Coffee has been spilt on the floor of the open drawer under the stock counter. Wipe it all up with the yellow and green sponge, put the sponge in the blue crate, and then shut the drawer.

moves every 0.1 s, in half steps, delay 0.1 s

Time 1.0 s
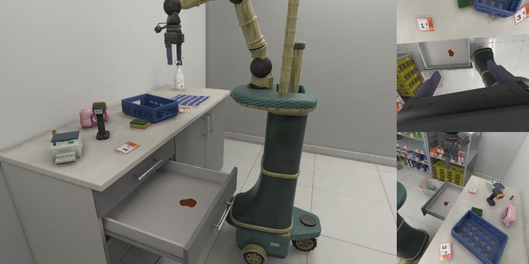C523 R478538558500600500526500597110e550465584

hold
R500504500
R500514500e500516500
R500530500e500532500
R502542500e500542500
R502550500e500544500
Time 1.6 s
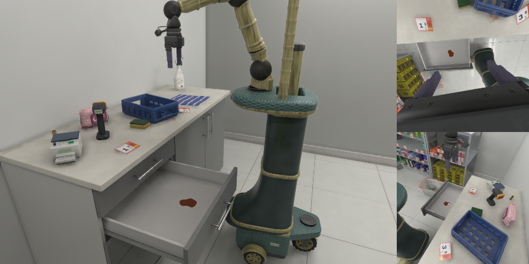C523 R478543558500600500526500597110e550468584

R500552500e498544498
R500546500e498542498
R500540500e500540500
R500536500e500540500
R500538500e500540500
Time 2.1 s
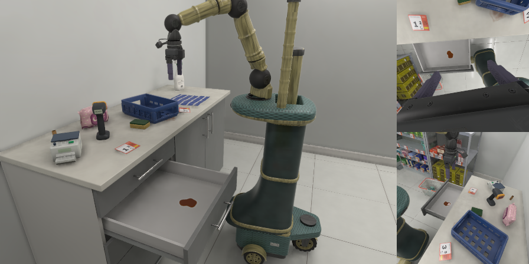C523 R478556558500600500526500597110e550480584

R500540500e500540500
R500538500e500540500
R500536500e500540500
R502532500e502540502
R502520500e502532502
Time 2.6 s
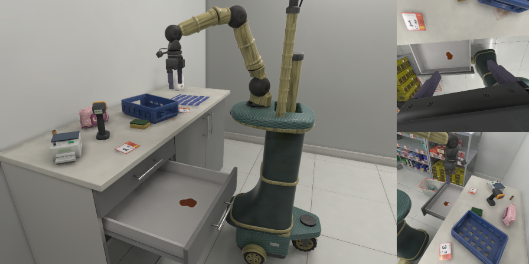C523 R478567558500600500526500597110e550491584

hold
hold
hold
R500502500
hold
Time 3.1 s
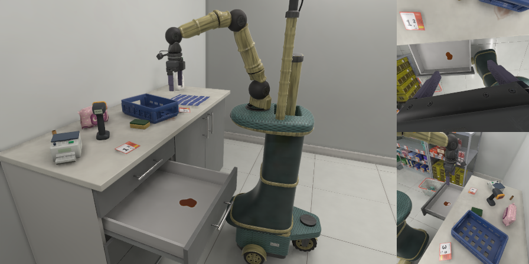C523 R478568558500600500526500597110e550495584

R496504503
R487510507
R472520514500500500496
R454536526502500500500
R438552535502502500495
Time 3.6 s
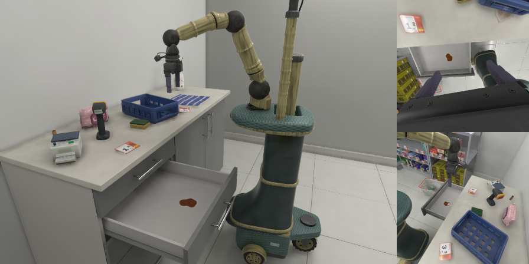C523 R474571560500600500526500597106e547496583

R424560540502502500500
R421562543504500499496
R421564545
R421564545502502500497
R419564543502502500500
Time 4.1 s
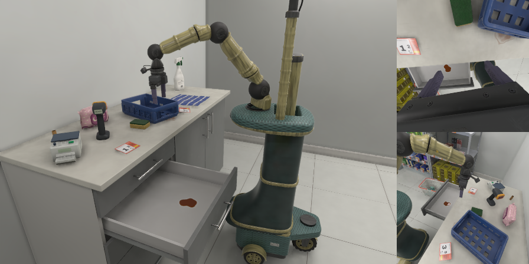C523 R453588571501600503526497596095e529508583

R419564543502500502496
R421564543504500501500
R425560542504502499497
R428558537
R439550533
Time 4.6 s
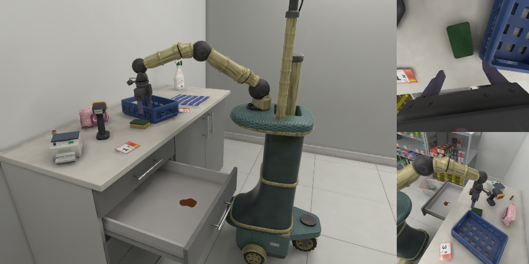C523 R431605582502600506528494596088e508529586

R460534523
R478516511502500502500
R491504504
hold
hold
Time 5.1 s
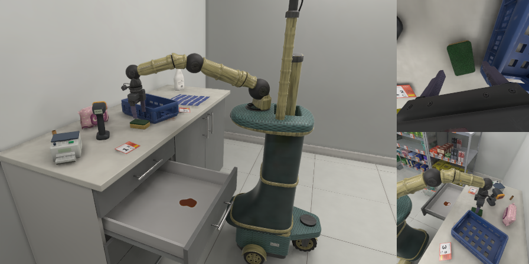C523 R423611586502600507528493596088e500544589

R500500500
R500500500
R500502500500500500497
R498510502
R496524503500502500497
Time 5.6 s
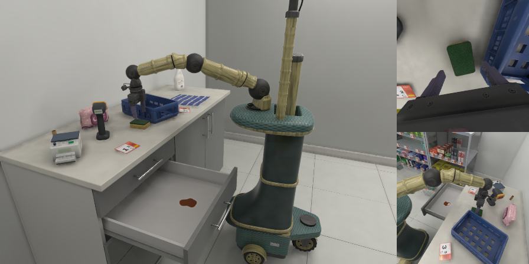C523 R423612586502600507528493596085e500544589

R495540503
R493550506500502500500
R495550505
R498544502
R500532500498500500497
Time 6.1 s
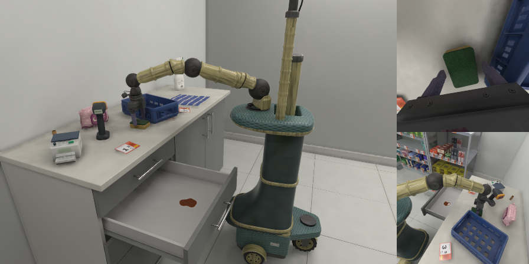C523 R422623588502600507529493595084e497550590

R502520500
R500508502
hold
hold
R500498500502500500496
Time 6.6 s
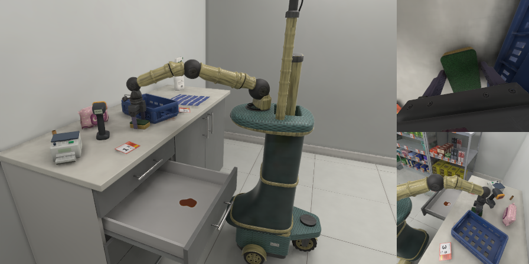C523 R422627588502600506529493595081e497552590

hold
R502500500500500500496
hold
R500498500500500500496
hold
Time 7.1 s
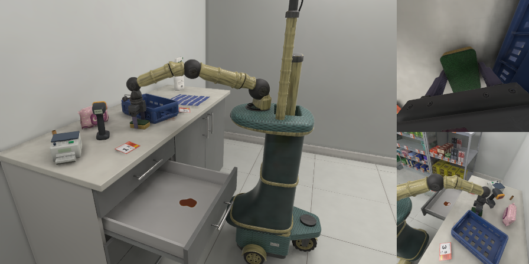C523 R422627588502600507529493595069e497552590

R500500500500500500496
hold
R502500500500500500496
hold
R500500500500500500496
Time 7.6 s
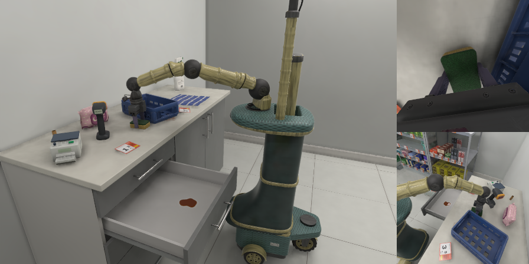C523 R422627588502600507529493595062e497552590

hold
R500500500500500500496
hold
R500500500500500500496
hold
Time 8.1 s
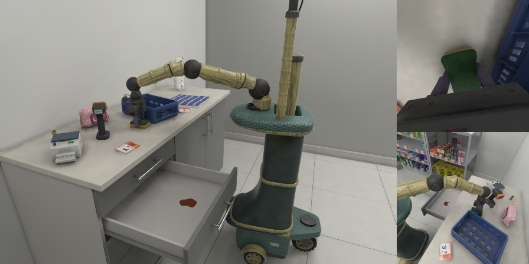C523 R422627588502600507529493595055e497552590

R500500500500500500496
hold
R500500500500500500496
hold
R500500500500500500496
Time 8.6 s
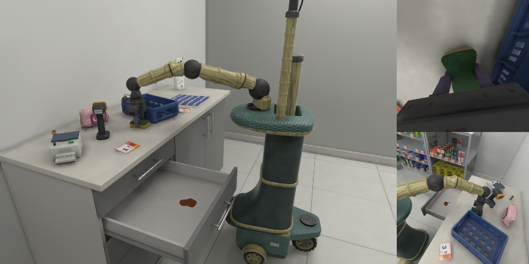C523 R422627588502600507529493595051e497552590

hold
R500500500498500500496
hold
R500500500500500500496
hold
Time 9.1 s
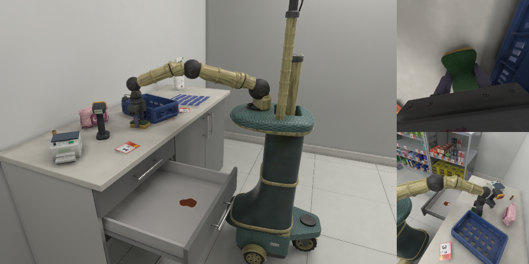C523 R422627588502600506529493595046e497552590

R502496500500500500496
R502484500
R501470496496500501500
R506452491495500503496
R512444487493500504500
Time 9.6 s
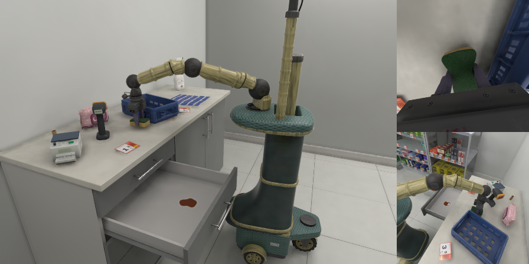C523 R422623587502600505529495596044e497550590

R515454485493500504500
R512476489494500501500
R507492494496500499496
hold
R500498500500500500500
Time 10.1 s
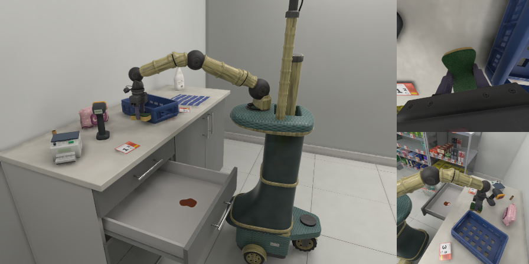C523 R425615584500600500529500596042e501541591

R500498500
R500500500500500500496
hold
R507500494
R520498486
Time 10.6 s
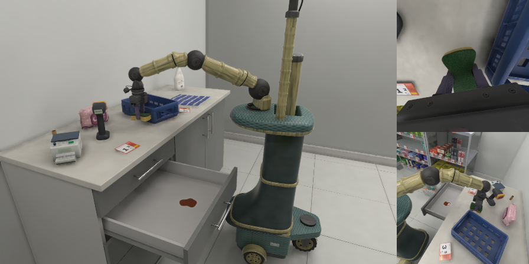C523 R425615584500600500529500596041e501541591

R541498469500502500496
R560500455
R574500444500502500506
R583500436500502500500
R586500433500504500506
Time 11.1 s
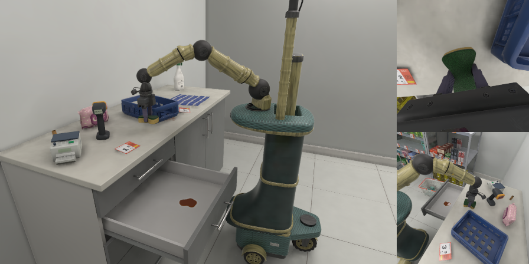C523 R439615573500600500530500595040e509528585

R587502435
R587502435502502500506
R584502434502502500500
R584502434500504498506e553468459
R584504434e551472461
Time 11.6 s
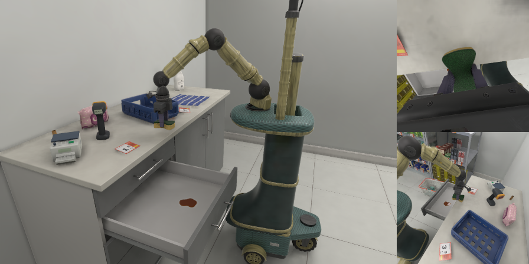C523 R463616555499600500533500594038e524515575

R582512432500502500506e544480464
R578524431500502500500e537492462
R568540431500504500506e526506456
R557554431500504500500
R544570434500504500506
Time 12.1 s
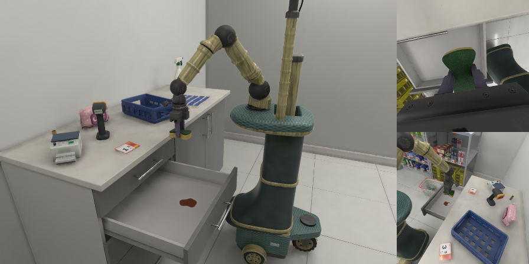C523 R484623537500600500536500593037e535511564

R533580440
R519588445500502498500
R510594451500504500506
R504596452
R503596454498502500500
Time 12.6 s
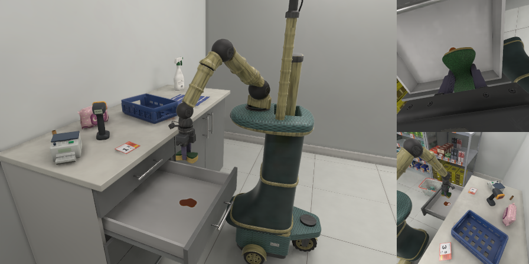C523 R490647522500600501539499592036e532525549

R502598459498502500500
R501600465
R502602471500502500500
R502604479
R502600487
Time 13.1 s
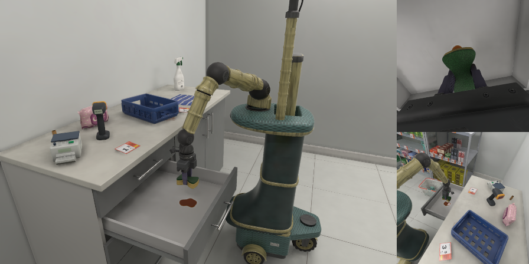C523 R491671512500600501540499592036e526548537

R501592496
R500574500
R500556500
R500540500
R502530500
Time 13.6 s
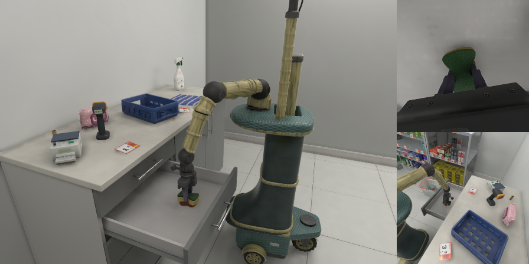C523 R491695510500600500540500591036e522568533

R502518500
R500506500
hold
hold
hold
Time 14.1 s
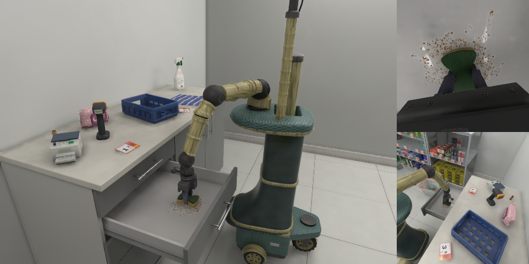C523 R491698510500600500540500591036e522572533

hold
hold
hold
hold
hold
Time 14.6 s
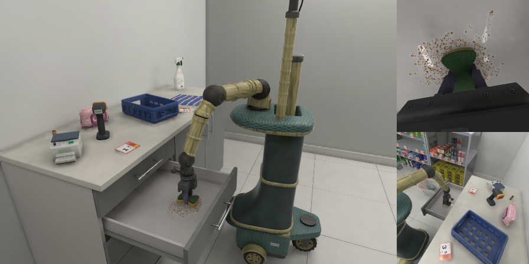C523 R491698510500600500540500591036e522572533

R498502488
R495502475
R495502464
R499502464
R511502494
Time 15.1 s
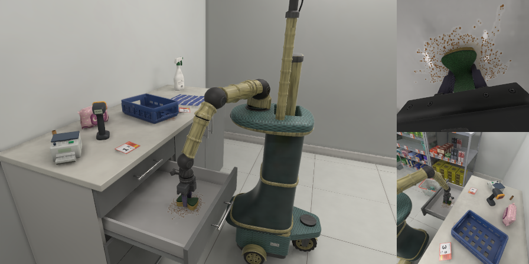C523 R490698506500600501540499591036e523574531

R526502529
R541500563
R550500586
R540500596
R517500591
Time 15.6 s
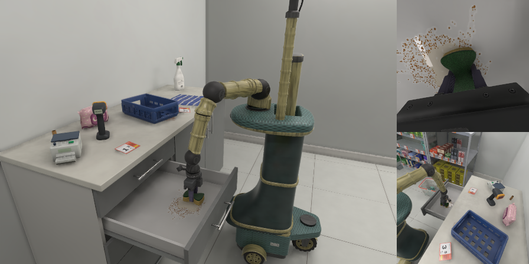C523 R498699518500600500540500592036e522568534

R475500568
R439502539
R414502501
R406502468
R417500442
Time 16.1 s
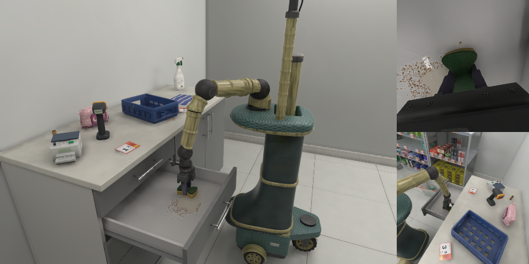C523 R486699528501600500541499591036e513568543

R433502424498500502500
R455502411
R474502403
R486502401
R490502402
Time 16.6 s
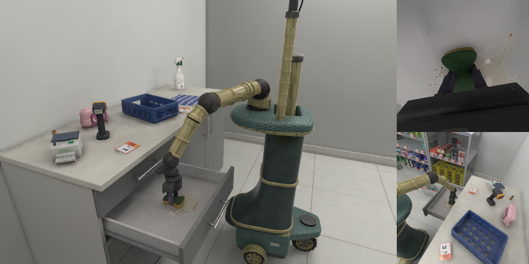C523 R473699509500600501541499591036e516582538

R495504405495500503500
R495504407491500508500
R505504423491500508500
R520504449
R535502483500500498500
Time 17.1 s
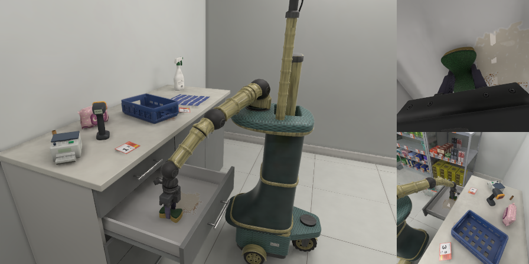C523 R472699484496600497541505591036e523600533

R548502513503500495500
R557502531507500493500
R566502544505500495506
R575502548504500497500
R584500550
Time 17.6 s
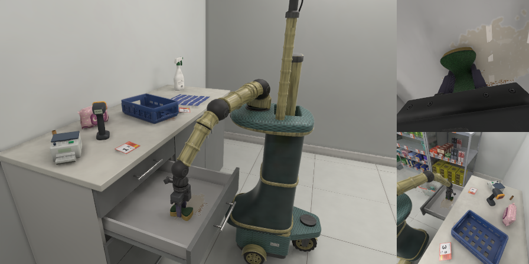C523 R486699490499600499541501591036e526587528

R588500551
R587500556
R582500563
R577500566
R572500565
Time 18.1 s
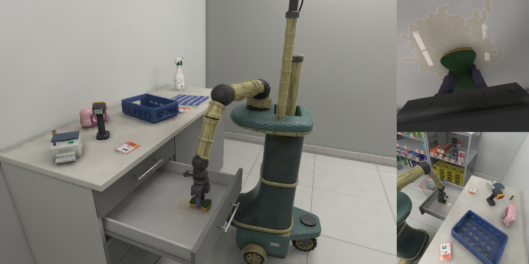C523 R508699505499600500540501591036e531570526

R556492552
R527478533
R502454518
R484428513
R478412513
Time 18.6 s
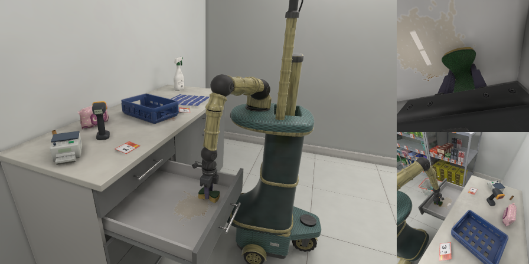C523 R516694514500600500541500591036e530560528

R478412511
R481428508
R487450505
R495472503
hold
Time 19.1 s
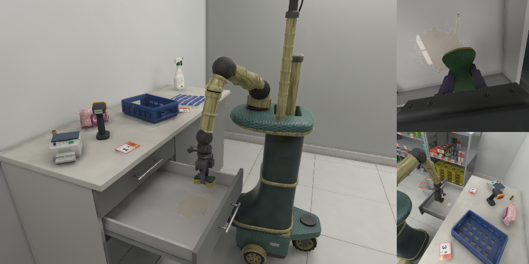C523 R511673517500600500541500591036e532542535

R500498500
hold
hold
R493508507
R486518519
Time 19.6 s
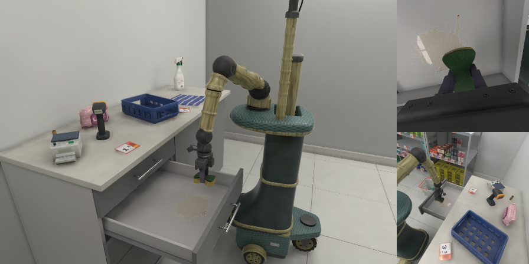C523 R511673517500600500541500591036e532541535

R473534536
R462548553
R452558563
R448564566
R450566557
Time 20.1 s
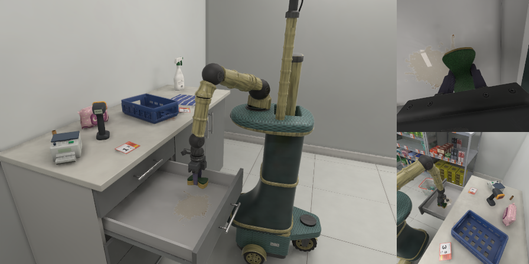C523 R501685530500600500541500591036e521550541

R456564544
R466552515
R475536487
R475516460
R473500438
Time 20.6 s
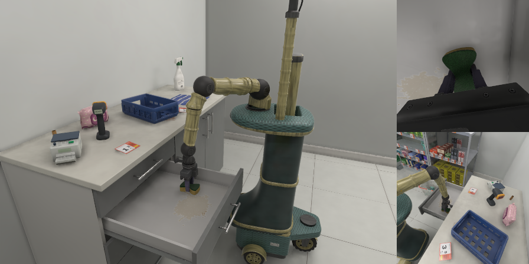C523 R491698534500600501541499591036e511565547

R483486416
R496476401498500500500
R503476393
R504486391496500503500
R504494389
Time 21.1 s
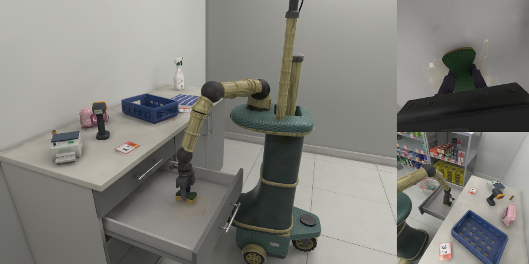C523 R488694510500600500541500591036e520568536

R504498389496500503500
R503498387496500503500
R502500391496500503500
R503502403
R503504414496500503500
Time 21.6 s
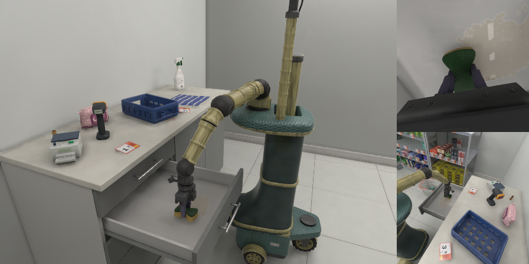C523 R490694480498600497541503591036e531582525

R506512427495500503500
R507526443491500506500
R512526479496500503500
R520514520505500495500
R529506543509500492500
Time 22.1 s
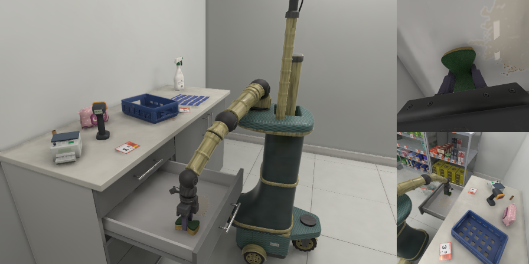C523 R492698467496600495541507591036e535600523

R536506556507500494500
R543502559505500497500
R548500566505500497500
R550500573
R546500584
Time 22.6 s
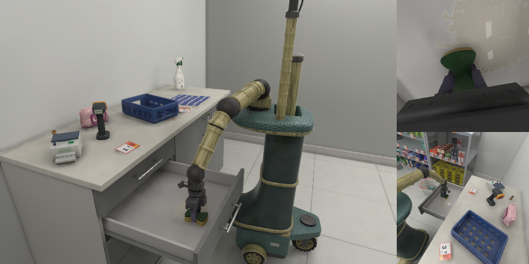C523 R502699482499600500541501591036e537583521

R541500590
R530488578
R520470559
R512444547
R506420542
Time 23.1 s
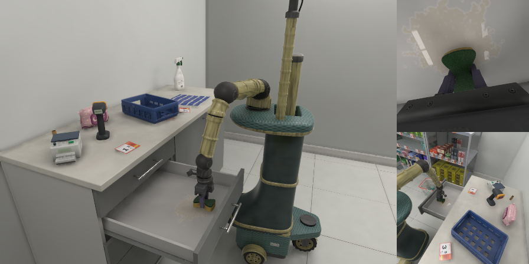C523 R511694502500600500541500591036e534567524

R504412540
R504416538
R504436530
R502458520
R502480510
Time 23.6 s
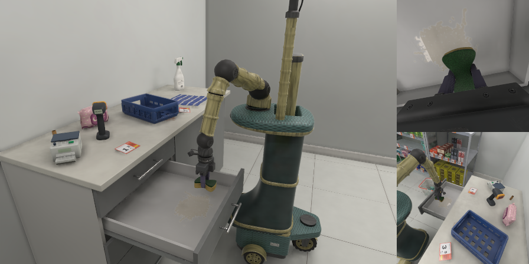C523 R512675511500600500541500591036e534545532

R501492504
hold
hold
R497490505
R493476514
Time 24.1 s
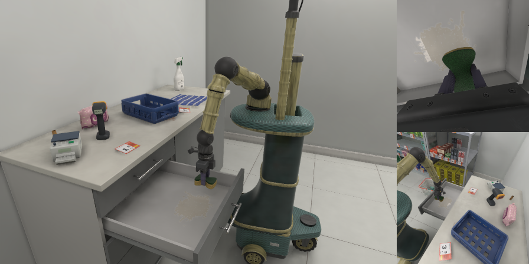C523 R512672512500600500541500591036e535542533

R486452529500502500500
R480432541500504500500
R477420550500504500500
R476414554500504500500
R473410557500504500500
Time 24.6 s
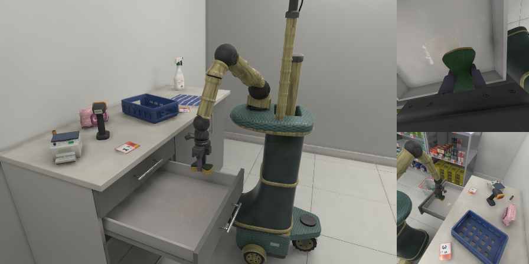C523 R507656522500600500543500590036e535530542

R475408556500504498500
R475410556502504498500
R475410556502504500500
R473410557500504500500
R473412559500504500500
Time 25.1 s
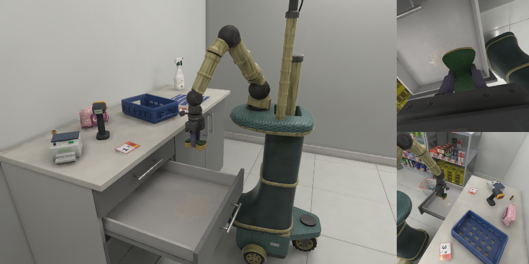C523 R500631537500600500547500588036e539511559

R468416562500506500500
R464420565
R461428569502504500500
R456434574502506500500
R453444577
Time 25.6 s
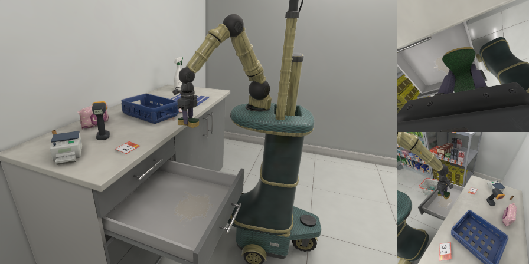C523 R490610556500600500551500586036e545500574

R447452582500504500500
R444460585500506500500
R442468585
R440480586500504500500
R437488589500504500500
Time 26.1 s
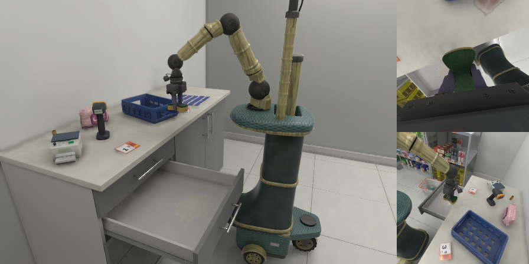C523 R477599576500600500554500584036e542499585

R437492589500504500500
R437494589500504502500
R437494589500504502500
R437494589500504500500
R435496589500506500500
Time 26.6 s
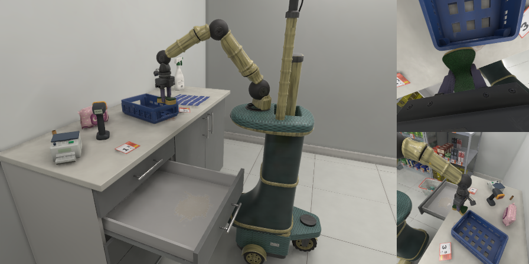C523 R458596602500600500557500582036e530505594

R435496589
R437496589500504502500
R438496586500504502500
R438502584500504500500
R441516580500504500500
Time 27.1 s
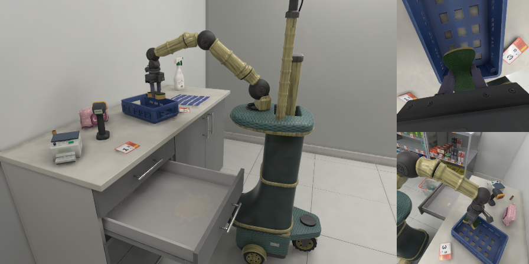C523 R440595626500600500561500579036e515518606

R454544565500504502500
R470568543
R486584521
R495588505
R500574500
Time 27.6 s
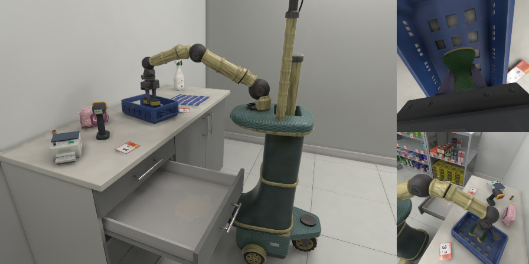C523 R431611639500600500562500578036e504535616

R502554500
R502538500
R500528500
R500516500
hold
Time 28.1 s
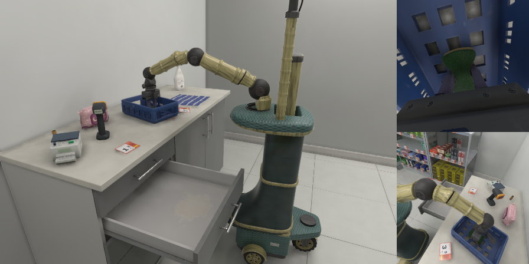C523 R431624639500600500562500578036e502540617

hold
hold
R500500500500500500540
R500500500500500500540
R500500500500500500540
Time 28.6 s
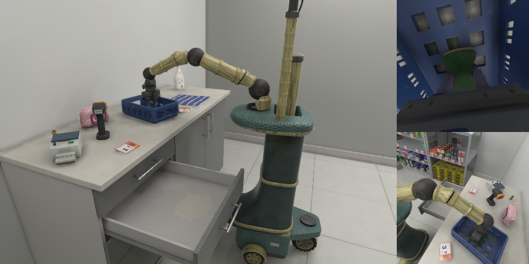C523 R431624639500600500562500578052e501540617

R500500500500500500524
hold
hold
hold
hold
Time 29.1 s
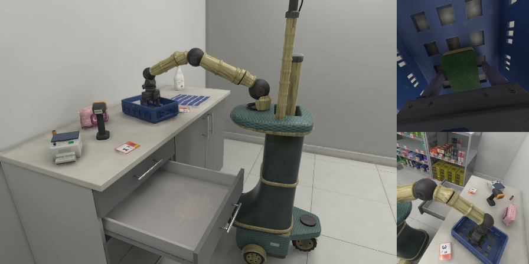C523 R431624639500600500562500578086e501540617

R500486500
R500468500
R502442500
R502420498
R509410486
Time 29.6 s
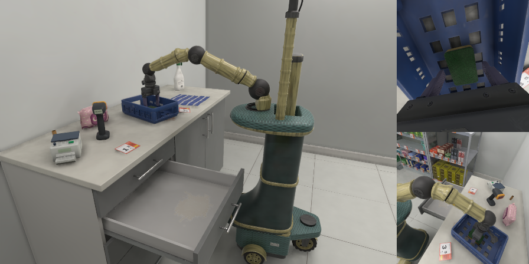C523 R431615639500600500562500578086e503537616

R519414472500500500493
R537436450502498502500
R551464430502496502495
R560486416503496504500
R562498412503496504495
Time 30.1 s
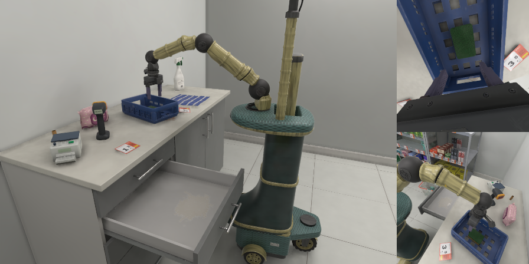C523 R438599628498600501561500579075e512521609

R563502411502496502500
R563502411502496502494
R565504411501496504500
R566506413501496504495
R566510415502496502500
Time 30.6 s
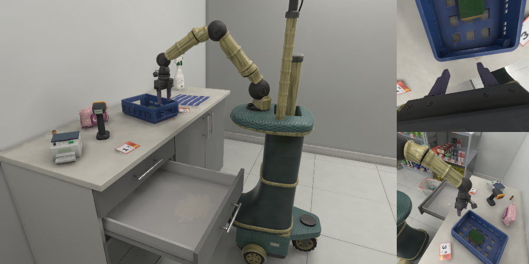C523 R458600602494600503558501582059e528506595

R567514417502496502495
R569520418503496504500
R571522420503496504495
R571526420501496504500
R570530424500496502494
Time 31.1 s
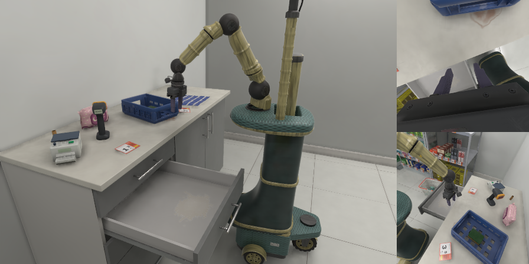C523 R476605580491599505555501584049e541499585

R571534428502496502500
R573540430503496504495
R574544432503496504500
R575546436501496504495
R573548438501496504500
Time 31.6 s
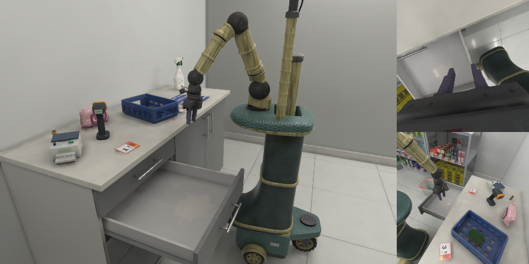C523 R496616560487599507551501586033e550498574

R573548438502496502495
R573550438502496502500
R573550438503496504495
R573550438501496504500
R575550438501496504495
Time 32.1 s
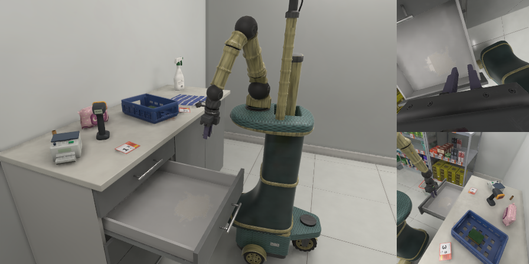C523 R516629543484598508548501588023e558502557

R575550440503496504500
R573550438503496504495
R573550438500496502500
R573550440500496502496
R573550438501496504500
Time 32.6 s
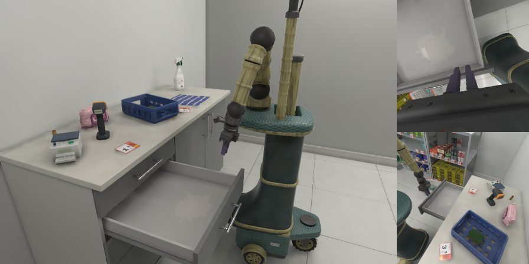C523 R535642528481598509545500589013e572513537

R570546441503496504500
R544528464
R514510489e497506495
Re475494505
Re475492507
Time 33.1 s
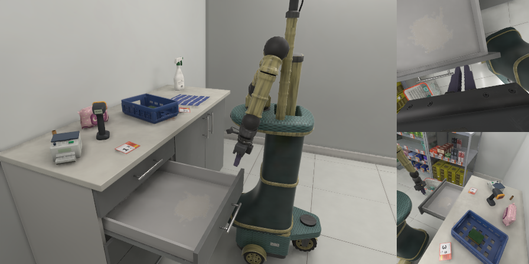C523 R549652517478597510543500590008e584522527

Re479494506
Re479494506
hold
Re479496506
Re473494508
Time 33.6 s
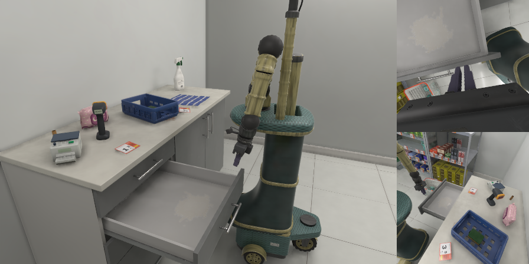C523 R548652517478597510543500590008e579521529

R500500500500500500503e475496507
R520516486500498500503e496514491
R545542462500496502489e527540464
R554570454e548568443
R547588460502498502500e549586439
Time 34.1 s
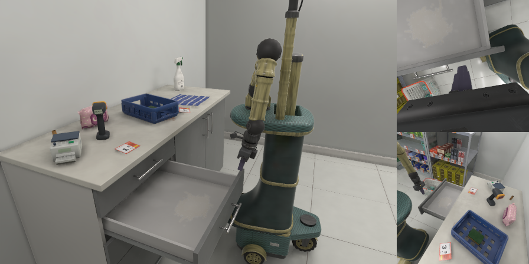C523 R554658512477597510541500591000e577524526

R526598476500498502500e537596443
R508604490
R498602498
R494596501500500500500
R493574504
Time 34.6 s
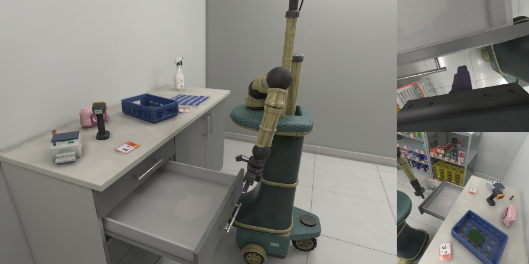C523 R559685507476597511541500591000e586550512

R495548503
R498524500
R500508502
hold
hold
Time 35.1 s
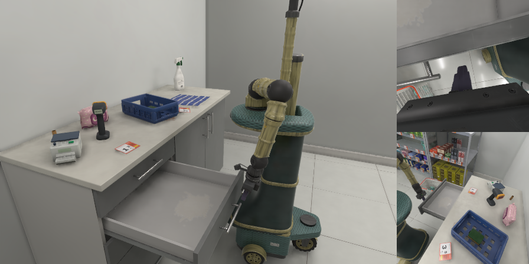C523 R558694508476597511541500591000e587562508

R498498500
R489500504
R476500511
R465500517
R455498521
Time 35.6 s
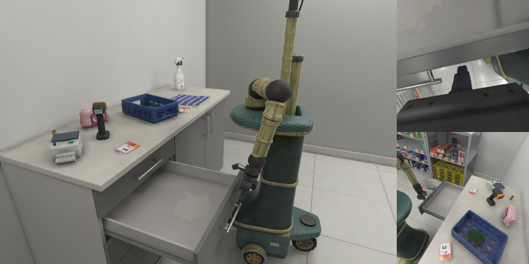C523 R554694509476597511541500591000e586562508

R444500526501500504500
R429500533504500507500
R416500538506500511500
R410500541507500513500
R407500544505500513500
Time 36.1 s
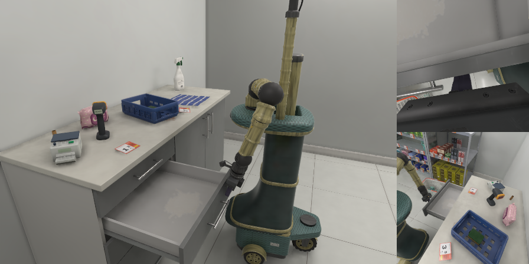C523 R537695518471595513541500591000e578564508

R407502544505500513500
R407502544507500513500
R406502542507500513500e481538498
R408500541505500513500e482542500
R408500541505500515500
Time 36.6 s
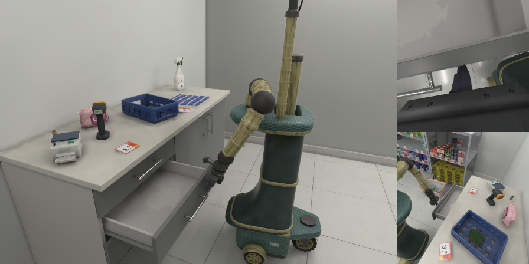C523 R511695529460590518540500591000e571573508

R407500544507500515500
R408500541507500513500
R408500541505500513500
R408500541505500513500
R408500541505500513500
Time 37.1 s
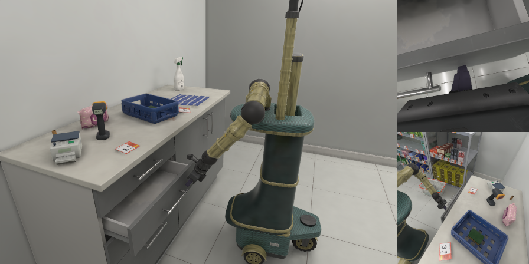C523 R486695540449583523541500591000e562584510

R412500540505500513500
R428500535504500509500e470536514
R444500526504500507500
R457500519
R465498517
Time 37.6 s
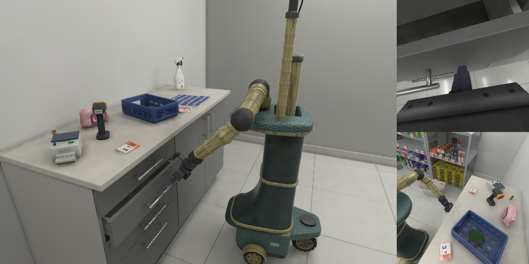C523 R466695549441577526541500591000e552594514

R470498512
R472500512
R474500512
R478500511
R487498507
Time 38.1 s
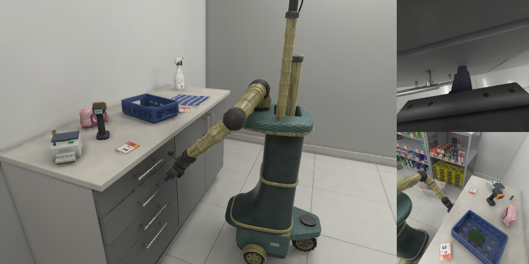C523 R457695553441577526541500591000e544595518

hold
hold
hold
R507496496
R517492492
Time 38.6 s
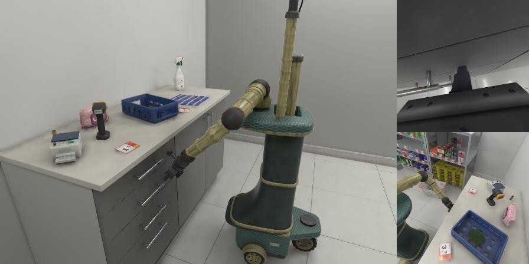C523 R457695553441577526541500591000e542595519

R531482483
R545474479500500500540
R560468473500500500540
R567464470500500500540
R563466471500500500540
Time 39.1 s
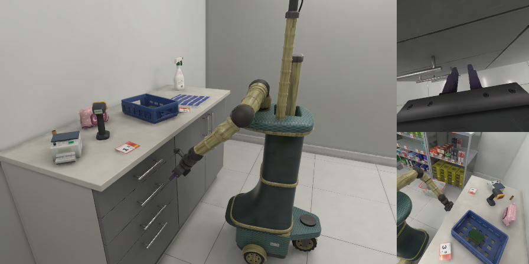C523 R466690549441577526541500591023e552590513

R552472477502500500540
R536482485502500500524
R522488489
hold
R502498500
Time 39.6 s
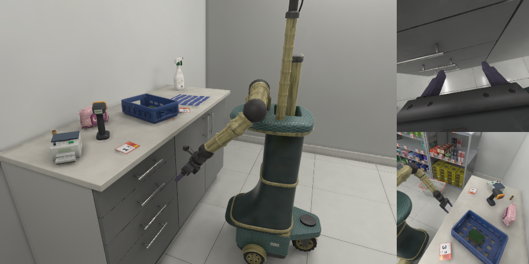C523 R479683543441576526541500591086e564582509

hold
hold
hold
hold
hold
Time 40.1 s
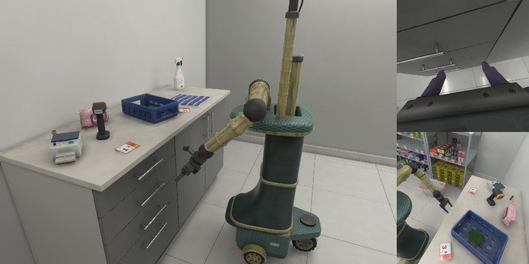C523 R479683543441577526541500591086e564582509

hold
hold
hold
hold
hold
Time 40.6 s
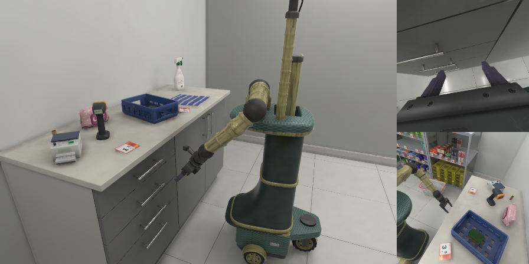C523 R479683543441577526541500591086e564582509

hold
hold
hold
hold
hold
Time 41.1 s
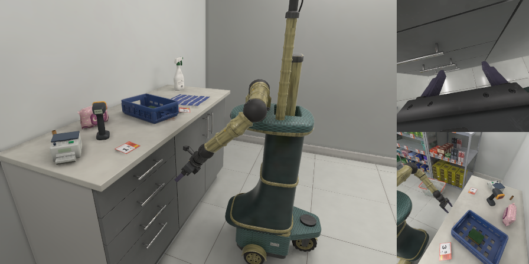C523 R479683543441577526541500591086e564582509

done
